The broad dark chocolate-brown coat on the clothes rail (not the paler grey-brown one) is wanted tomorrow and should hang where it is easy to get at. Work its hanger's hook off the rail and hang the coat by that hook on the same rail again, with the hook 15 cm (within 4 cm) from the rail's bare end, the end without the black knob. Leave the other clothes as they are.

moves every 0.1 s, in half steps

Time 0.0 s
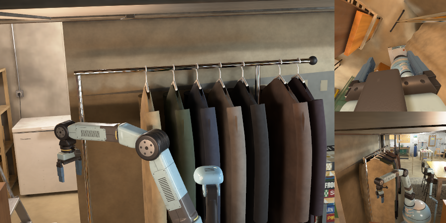C512 R379670709500600500560500580094e480618663

R502496499
R506492499
R511482499501500502500
R520470500
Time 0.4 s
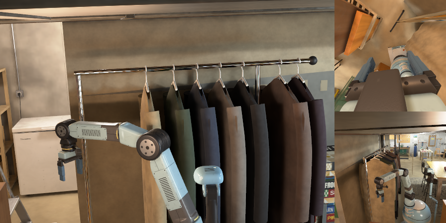C512 R380668709499600500560500580094e481618662

R526460499503500503500
R533450500504500505500
R540442501
R546436503503500505500
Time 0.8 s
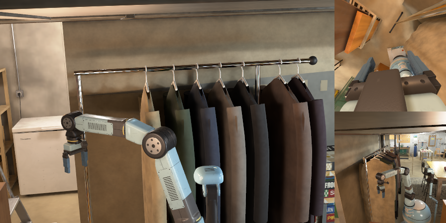C512 R387658709497600502560500580094e487616660

R549430502504500505500
R555422501505500506500
R556420503505500506500
R561416503506502508500
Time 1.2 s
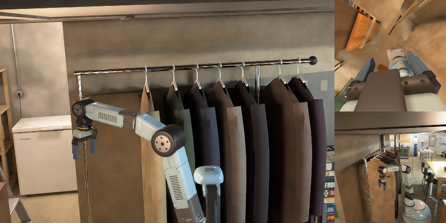C512 R399642709492599506560500580094e497613656

R563414502505502506500
R565412503506502508500
R565412503506500508500
R569410501508500507500
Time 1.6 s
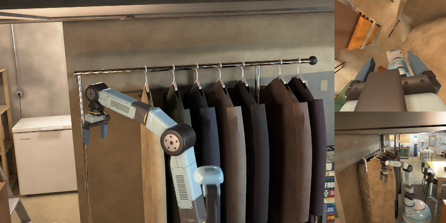C512 R412624710486598510561500579094e506611651

R570412503508502507500
R570412503507504510500
R571412505507504510500
R572416504509502509500
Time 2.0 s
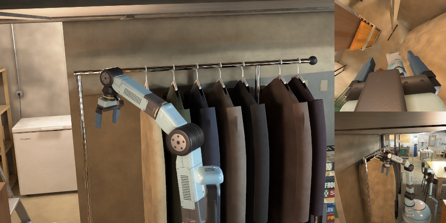C512 R427606711479596516563500578094e514610648

R576418507509502509500
R579420508509504509500
R579422510509504509500
R582426511510504511500
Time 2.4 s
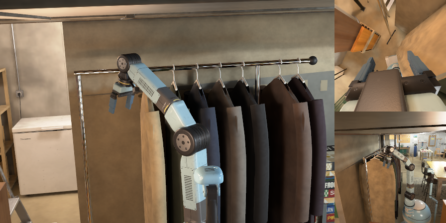C512 R441592712474594522564500577094e520609645

R583430512510504511500
R586432515510506511500
R588436519510506511500
R592442522510506511500
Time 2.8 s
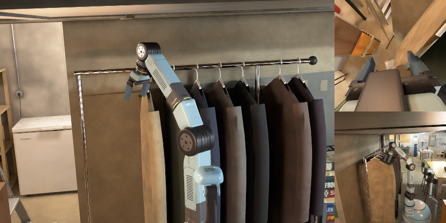C512 R461576716466589530567501574094e524609643

R596448522511506510500
R597452524511506510500
R598456525511506510500
R599460529512508512500
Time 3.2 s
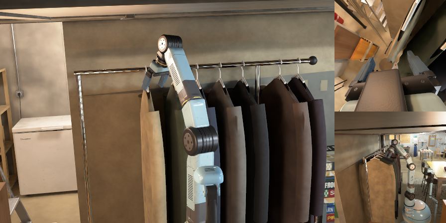C512 R482567721461583539570500571094e528609641

R602464530512508512500
R606470528514508511500
R605476531514510511500
R607478527514510511500
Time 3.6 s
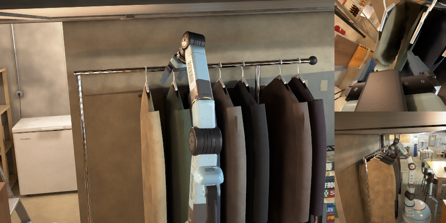C512 R504561728456575549575500567094e532610639

R606482530514510511500
R607486527515512513500
R609490527517512512500
R609494527517512512500
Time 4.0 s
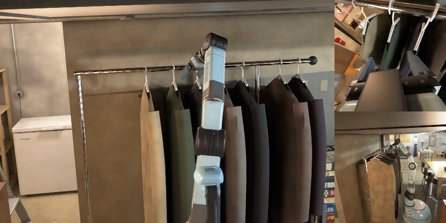C512 R526559733454565560579500561094e537610636

R609498527517512512500
R610500524518514511500
R612502523518514511500
R610504524518514511500
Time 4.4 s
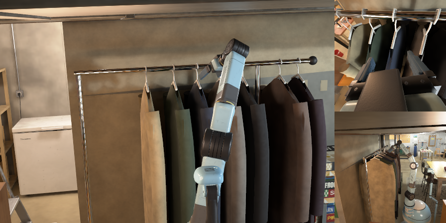C512 R550560739455553572584500554094e543612631

R610506524518514511500
R609508522520516510500
R612510523518516509491
R612508523517516508500
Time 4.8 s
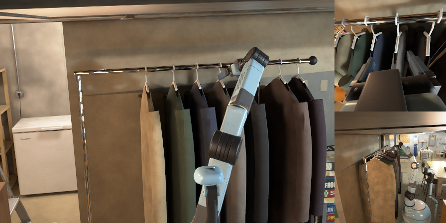C512 R573562743459540582590500544091e551613627

R611508526516516506482
R611508521513516505500
R610508524511516506490
R610506524511516504500
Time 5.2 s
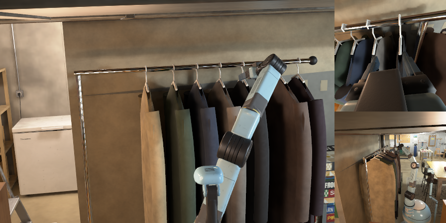C512 R596564748467530590594500534067e560616628

R609506527510518502490
R607504526507518501500
R604502525504516500490
R601500524503516501500
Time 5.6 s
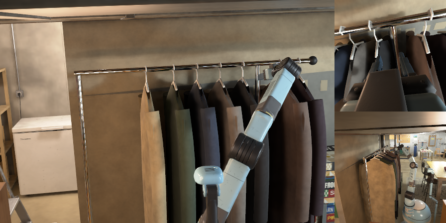C512 R619566754478526594597500523049e572620634

R595500524503516501491
R585500522500514500500
R580500520500514500500
R569498516500512500500
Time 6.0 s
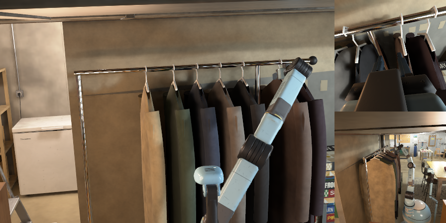C512 R635566758486526596599500515040e583625645

R561498514499510498500
R550498512497508499500
R535498510498506501500
R522498505500504500500
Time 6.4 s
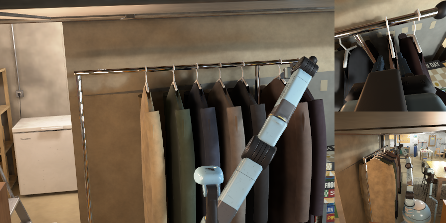C512 R646567760492527596600500509040e589630656

hold
R501496502
hold
R500498500
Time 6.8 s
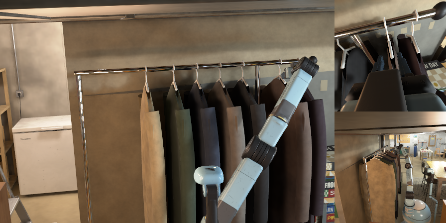C512 R647566761492527596600500508040e590630658

hold
hold
hold
hold
R500496500
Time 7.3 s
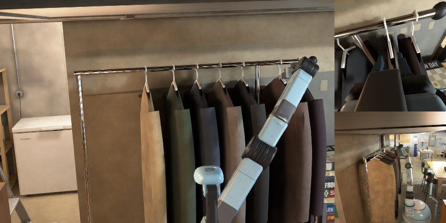C512 R647566760492527596600500508040e589630657

R500494500
hold
hold
R501500502
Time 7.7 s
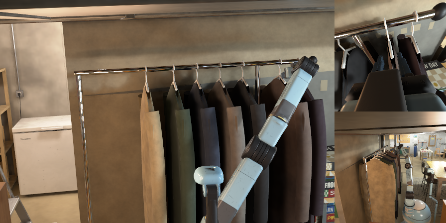C512 R646566761492527596600500508040e590630659

R498502519
R497504537503502501500
R495508555
R495508560503502501500
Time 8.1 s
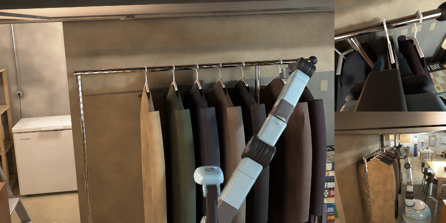C512 R646567767493525596600500507040e590631661

R494510564503502501500
R496508557504502500500
R497506550
R497504541
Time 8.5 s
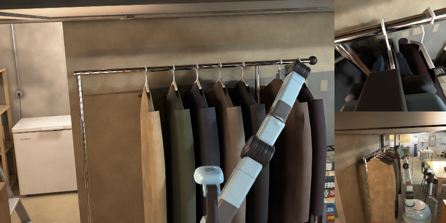C512 R645570781494523597600500507040e590633668

R497502528502500499500
R500502520
hold
hold
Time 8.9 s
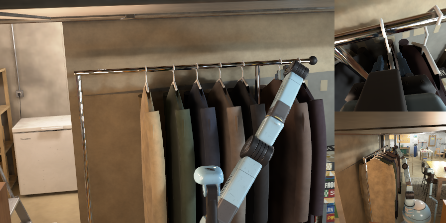C512 R644570784494523597600500507040e590634672

hold
R500496500500500500460
R500496500
hold
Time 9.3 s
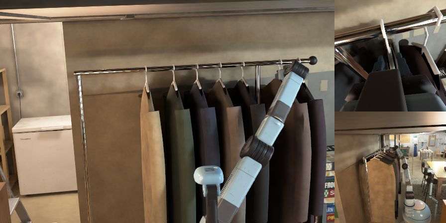C512 R644570784494523597600500506033e590634673

hold
hold
hold
hold
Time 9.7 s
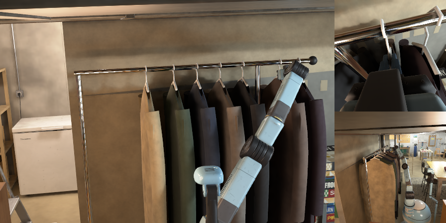C512 R644570784494523597600500507011e590634673

hold
hold
hold
hold
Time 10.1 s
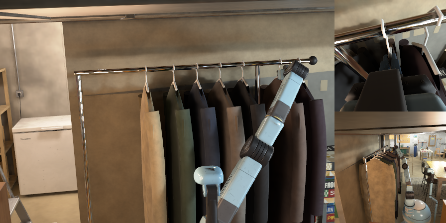C512 R644570784494523597600499507010e590634673

R497490499501502502500
R489482496501504502500
R473476495501508502500e470472472
R460474494503510501500
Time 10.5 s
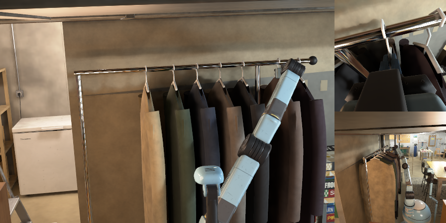C512 R641568784498524597600500502011e587632671

R458474495504512500500
R459478497502512499500
R465480501497510499500
R472478506495506498500
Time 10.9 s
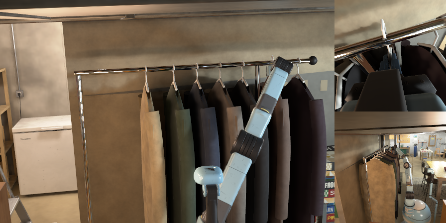C512 R633565784506525597600501493011e578624662

R484476512497502499500
R490474520502500499500
R495478527506500499500
R499488531506500499500
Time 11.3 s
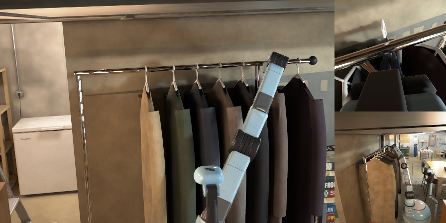C512 R630563788507528596600500493011e577627674

R500500524504500500500
R500522513
R498538505496500500500
R498544501
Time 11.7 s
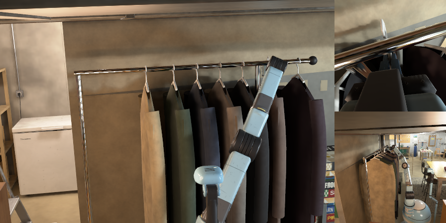C512 R630568792507527596600500492011e577626670

R499548494
R499550494
R501542482500500500500e481482445
R503534472501500502500e477484447
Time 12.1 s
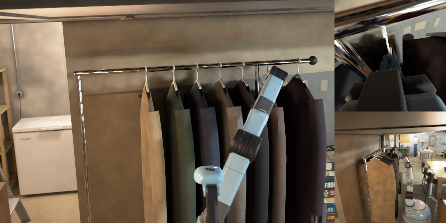C512 R631579790507525596600500493011e575622656

R504522456503500501500
R509512447
R511494433502498499500
R513482428
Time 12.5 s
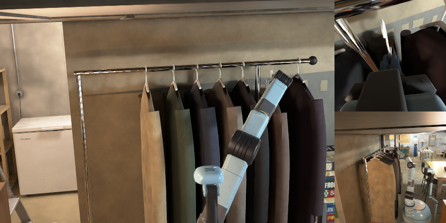C512 R632581778506525597600500494011e571619644

R514468421504498498500
R511456420506498499500
R514448412
R510444407506500499500e482496462
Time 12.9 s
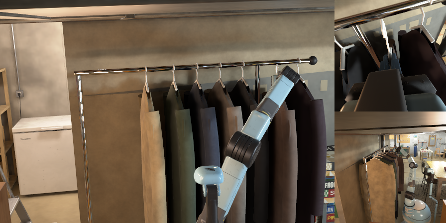C512 R635574760505525597600500495011e569619636

R507440404e477494464
R504438403506502499500
R499436402506508499500
R492436402506510499500
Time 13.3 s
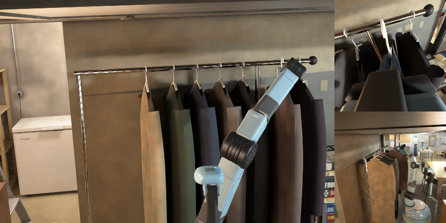C512 R635562740508524597600500492011e564617629

R484442408504514498500
R484448413504516500500e456492457
R478454420505516497500e466498445
R481458425506516499500e464500446
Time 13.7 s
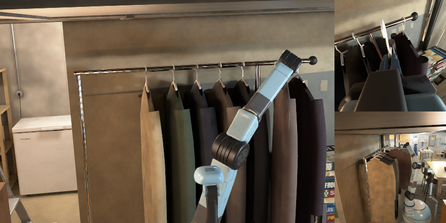C512 R631554722519525595598500480011e554615622

R474462435505516497500e453498456
R475468441506516499500e447496463
R475472446505514497500
R474478448504514498500
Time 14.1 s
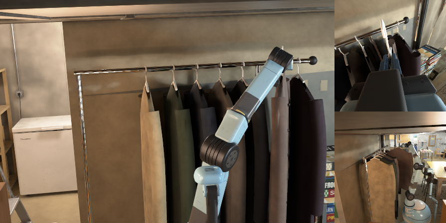C512 R625548710531523592595500469011e543614615

R471480447502516499500
R467482447502518499500
R465482448504518498500
R461482445505518496500
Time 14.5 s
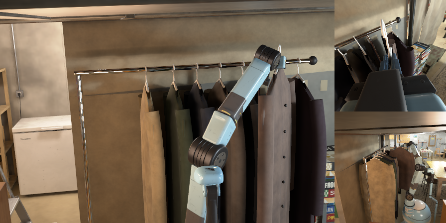C512 R619546700542525587590501457011e532614609

R457486441505520496500
R451488437504524498500
R450492435501526502500
R453494436499526503500
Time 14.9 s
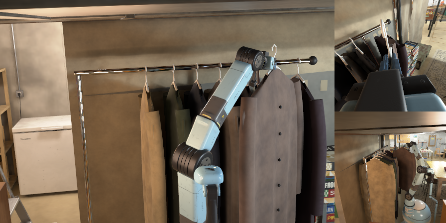C512 R610545688558523578580500441011e518616601

R464494435501526497500
R472496440502526495500
R488494446504522494500
R500494447505518496500
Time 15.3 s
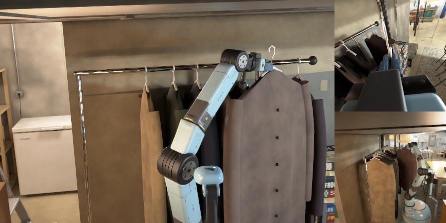C512 R604545675572522565567500426011e504619598

R516498453500516500500
R526498461499516503500
R542494472500514500500e497492521
R549492477504514494500
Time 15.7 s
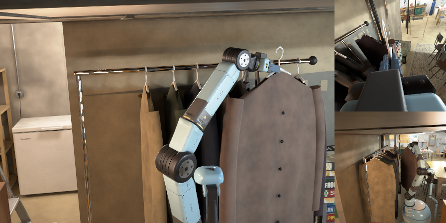C512 R610546666579526555557500418011e503618601

R554492488505514491500
R555494495503516497500
R557496509499516503500
R556496521499516503500
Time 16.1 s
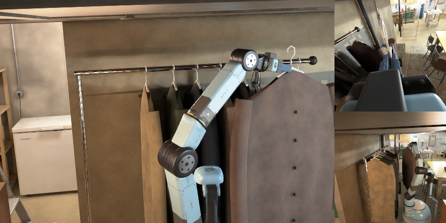C512 R622546666585524546547500412011e505616607

R556494527501516497500
R554492530502516495500
R546492534502514495500
R537494532501512497500
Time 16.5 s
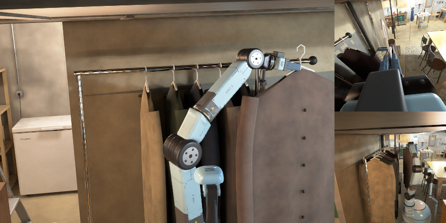C512 R632545673591521536537501407011e509612618

R524496524500510500500
R518498520499506503500
R510494508501502497500
R505492502501500493500
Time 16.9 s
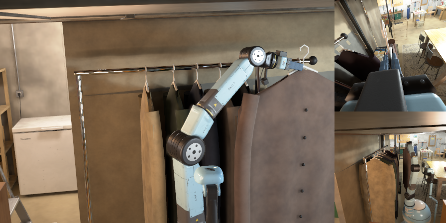C512 R636546676592524532533501405011e513611624

R499492498500500491500
hold
hold
R492496502502502504500
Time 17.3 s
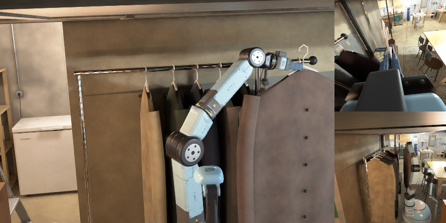C512 R635546676592523532533499405011e512611623

R484492508503504497500
R471490513503506492500
R462492518501508493500
R447496518500510500500
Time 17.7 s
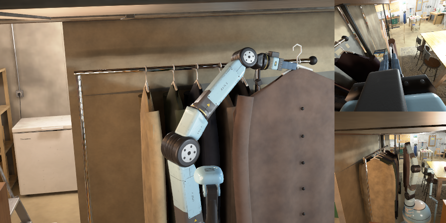C512 R629545679595520526526500404011e508612623

R439498520500510504500
R430496519501508502500
R423496520501510497500
R417498516500510496500
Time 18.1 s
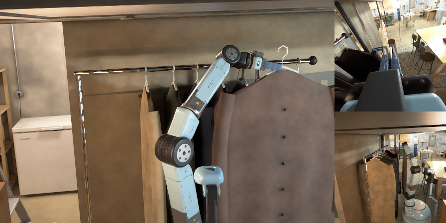C512 R616546683595523519519501402011e502612623

R411500512500508496500e447512491
R406502506499506498500
R402506508499504498500
R400506502500504496500
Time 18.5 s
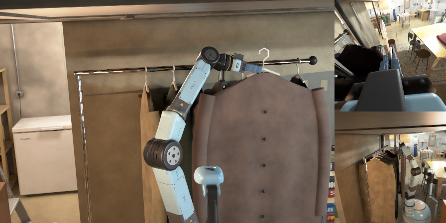C512 R594548685596523512513500401011e491615620

R395508498
R395512496500502496500
R393514492
R393516492499502498500
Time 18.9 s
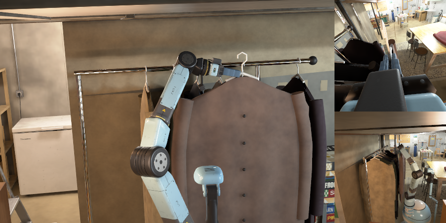C512 R571552684597523510510500401011e479620615

R394518490e436532481
R396522491
R396526489
R397528486
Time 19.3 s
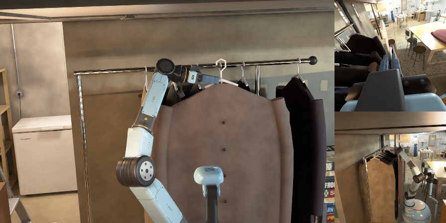C512 R549558682597521510510501400011e466627609

R395530487
R399534487
R400534489
R401536491
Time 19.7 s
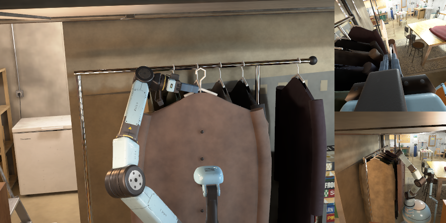C512 R529566680596525509510500400011e456635604

R403538490501498493500
R403540490
R400544489499496498500
R403546490
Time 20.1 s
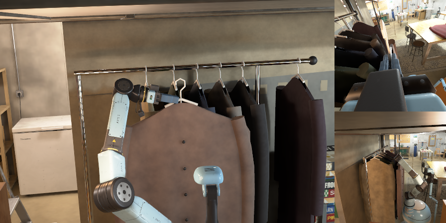C512 R505577678597523511511500401011e446645598

R405546489499496498500e459548482
R406546488500494496500
R408546483501494493500
R410546478501492493500
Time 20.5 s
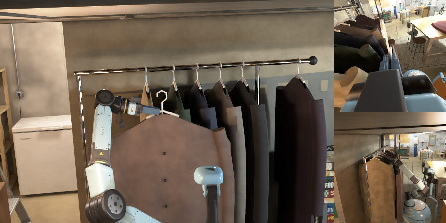C512 R485588675596523515515501401011e438655593

R409546474499492494500
R411548464499490498500
R414548461499490498500
R417544454500488496500
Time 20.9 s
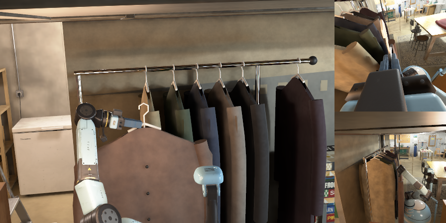C512 R466600668594524522522500403011e434666585

R418542452501486493500
R422540446503484492500
R422540441501484493500
R426538440500484496500
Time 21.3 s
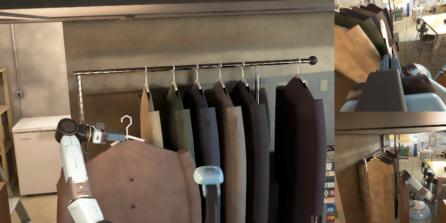C512 R449610657592523533534500406011e434677574

R427536437501482497500
R432530434501482497500
R435524435503480497500
R436520437502480495500
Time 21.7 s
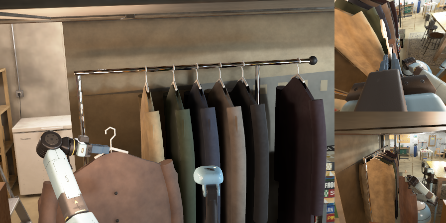C512 R434618643585525546547500412011e438684565

R440516437504480494500
R445512444504480494500
R451506450504478494500
R455500459504478494500
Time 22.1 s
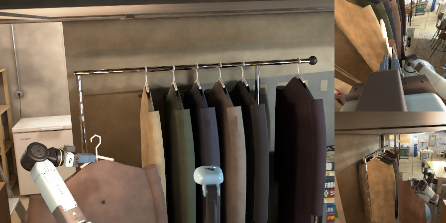C512 R423621633578524557559500419011e442687558

R457496469504478494500
R463490482503478497500
R469484495503478497500
R474478510503478497500
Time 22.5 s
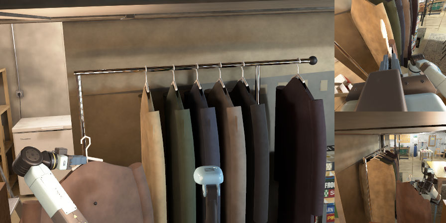C512 R414621629566523571573500432011e446686555

R479474521503478497500
R486472531503476497500
R488470541499476498500
R495464551498476501500
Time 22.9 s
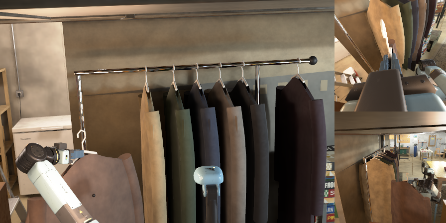C512 R410616636552522582585499447011e450682554

R500460562498478501500
R506458570502478499500e518466509
R509458577501478497500
R515456581500476500500
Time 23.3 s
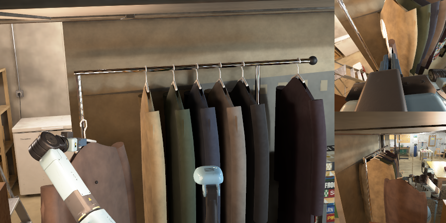C512 R411608652537521590593499462011e455674555

R520456586498478501500
R523454588498478501500
R525454592498480501500
R529454590498480501500
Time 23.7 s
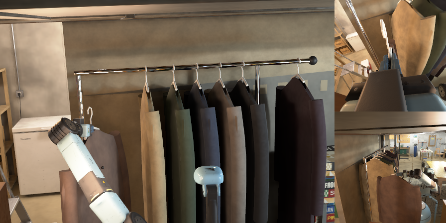C512 R415600671521521595598499478011e463663558

R529456590498482501500
R531456587498482501500
R531458587498484501500
R531460581498484501500
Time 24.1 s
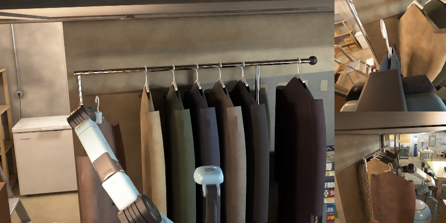C512 R421592689508521597600499492011e471650565

R528464575498486501500
R527466567497488499500
R526468561497490499500
R523472549500492500500e517468532
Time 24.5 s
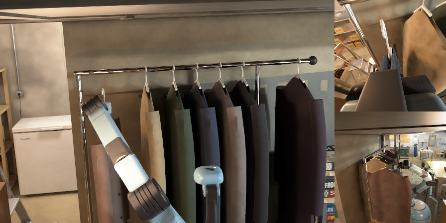C512 R426587703499523597600498501011e479639573

R518476540503492501500
R513480529503494503500
R514484520
R506492508
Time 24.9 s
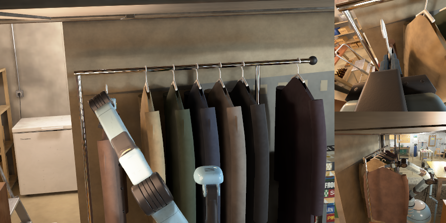C512 R428584709495523597600499505011e482636577

hold
hold
R499492498507500501500
R501492497507500501500
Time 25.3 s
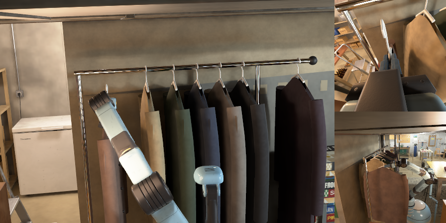C512 R428584710495521598600499505011e481635577

hold
R503496497
R500494504
R499492518503498501500
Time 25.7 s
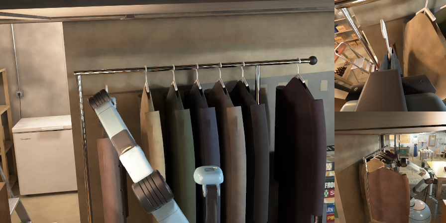C512 R428584710496526597600499505011e482634578

R501490539
R497488554507496501500
R496492568
R500492581496496500500
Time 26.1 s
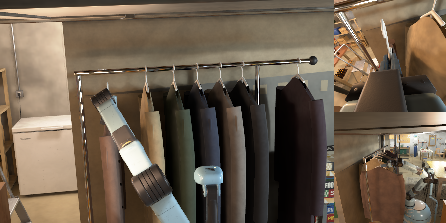C512 R427584723493523597600499507011e481631585

R496490586498494501500
R496488588
R495488584505496502500
R496490581503496501500
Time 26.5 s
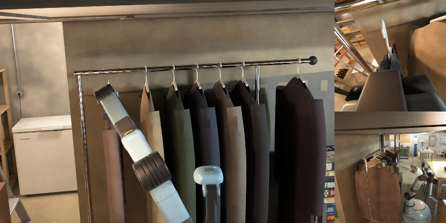C512 R426582741490522597599500511011e481624599

R499492573500494500500
R498492567497494499500
R498488558
R495486555496500502500
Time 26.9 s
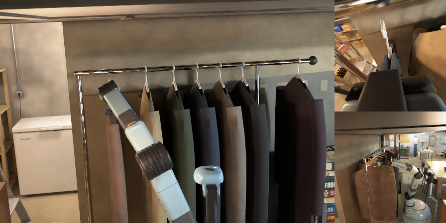C512 R425582755487526596599499514011e483619613

R492476545498500501500
R497468537498500501500
R499454522
R500446513504498500500
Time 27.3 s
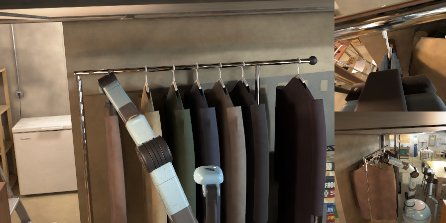C512 R424576762487530595599499513011e482617626

R500440504
R502438499
R501442493
R503452492
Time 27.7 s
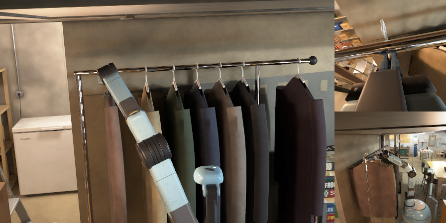C512 R424565762487530594599500514011e482616634

R503464483507500501500
R503478474510500502500
R506492466510500502500
R506506464
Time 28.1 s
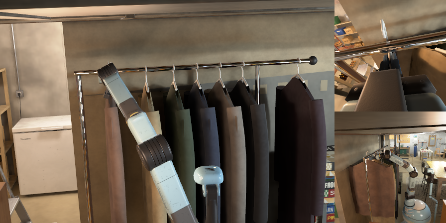C512 R425562758486524596599500514011e483616629

R506512471500500500500
R506508471
R506504480507500501500
R502502486
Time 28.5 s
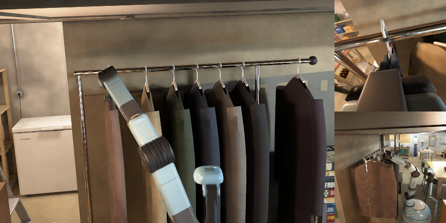C512 R426566753486525596599500514011e485616623

R501504488
R501508488500502500500
R502510495
R501506502
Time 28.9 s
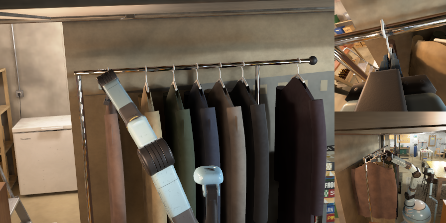C512 R426569752487525596599500513011e484617619

R503502505
hold
R501496497502500499500
hold
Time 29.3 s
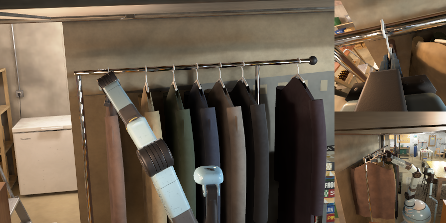C512 R426570753487522597599500514011e484618618

hold
R501500502501500502529
hold
hold
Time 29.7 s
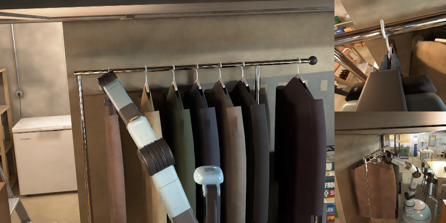C512 R425570753487523596599500514016e484617619

R501498497
hold
hold
hold
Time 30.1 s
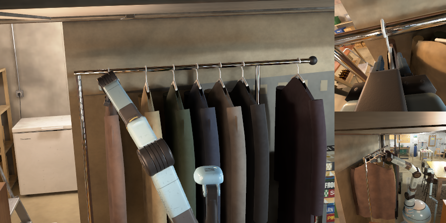C512 R425570753487523596599500514040e484617619

hold
R501498497
R503496488
R506492475500500500509
R508488455
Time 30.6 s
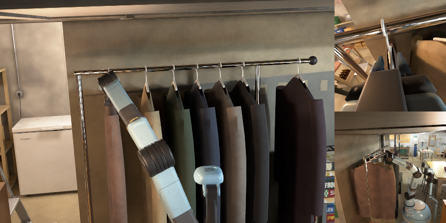C512 R426570751487523596599500514040e485618617

R509486439500500500518
R510484421
R514482412500500500512
R516478400
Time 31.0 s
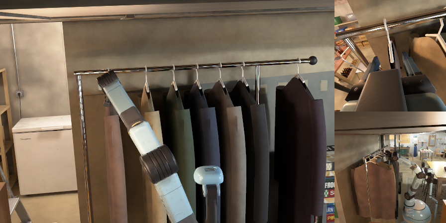C512 R428567735486522596599500514066e487620606

R516478396500502500510
R515478394e507524435
R514480397499500498509e508522441
R515480405
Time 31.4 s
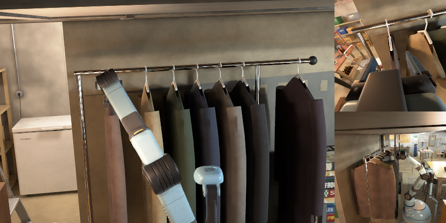C512 R431563713487522597599500514085e490624592

R514482416500500500509
R510486436
R506490455
R504494480
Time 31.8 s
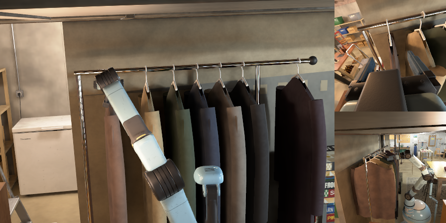C512 R433560699486522597599500514094e492627585

hold
hold
hold
hold
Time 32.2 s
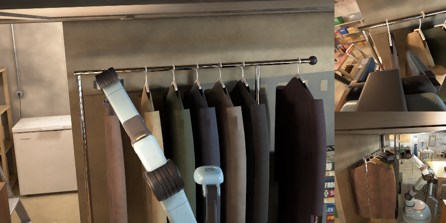C512 R433560698487522597599500514094e492627585

hold
hold
hold
hold
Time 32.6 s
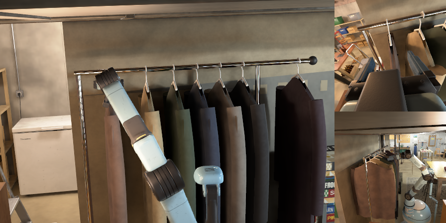C512 R433560698487522597599500514094e492627585

done
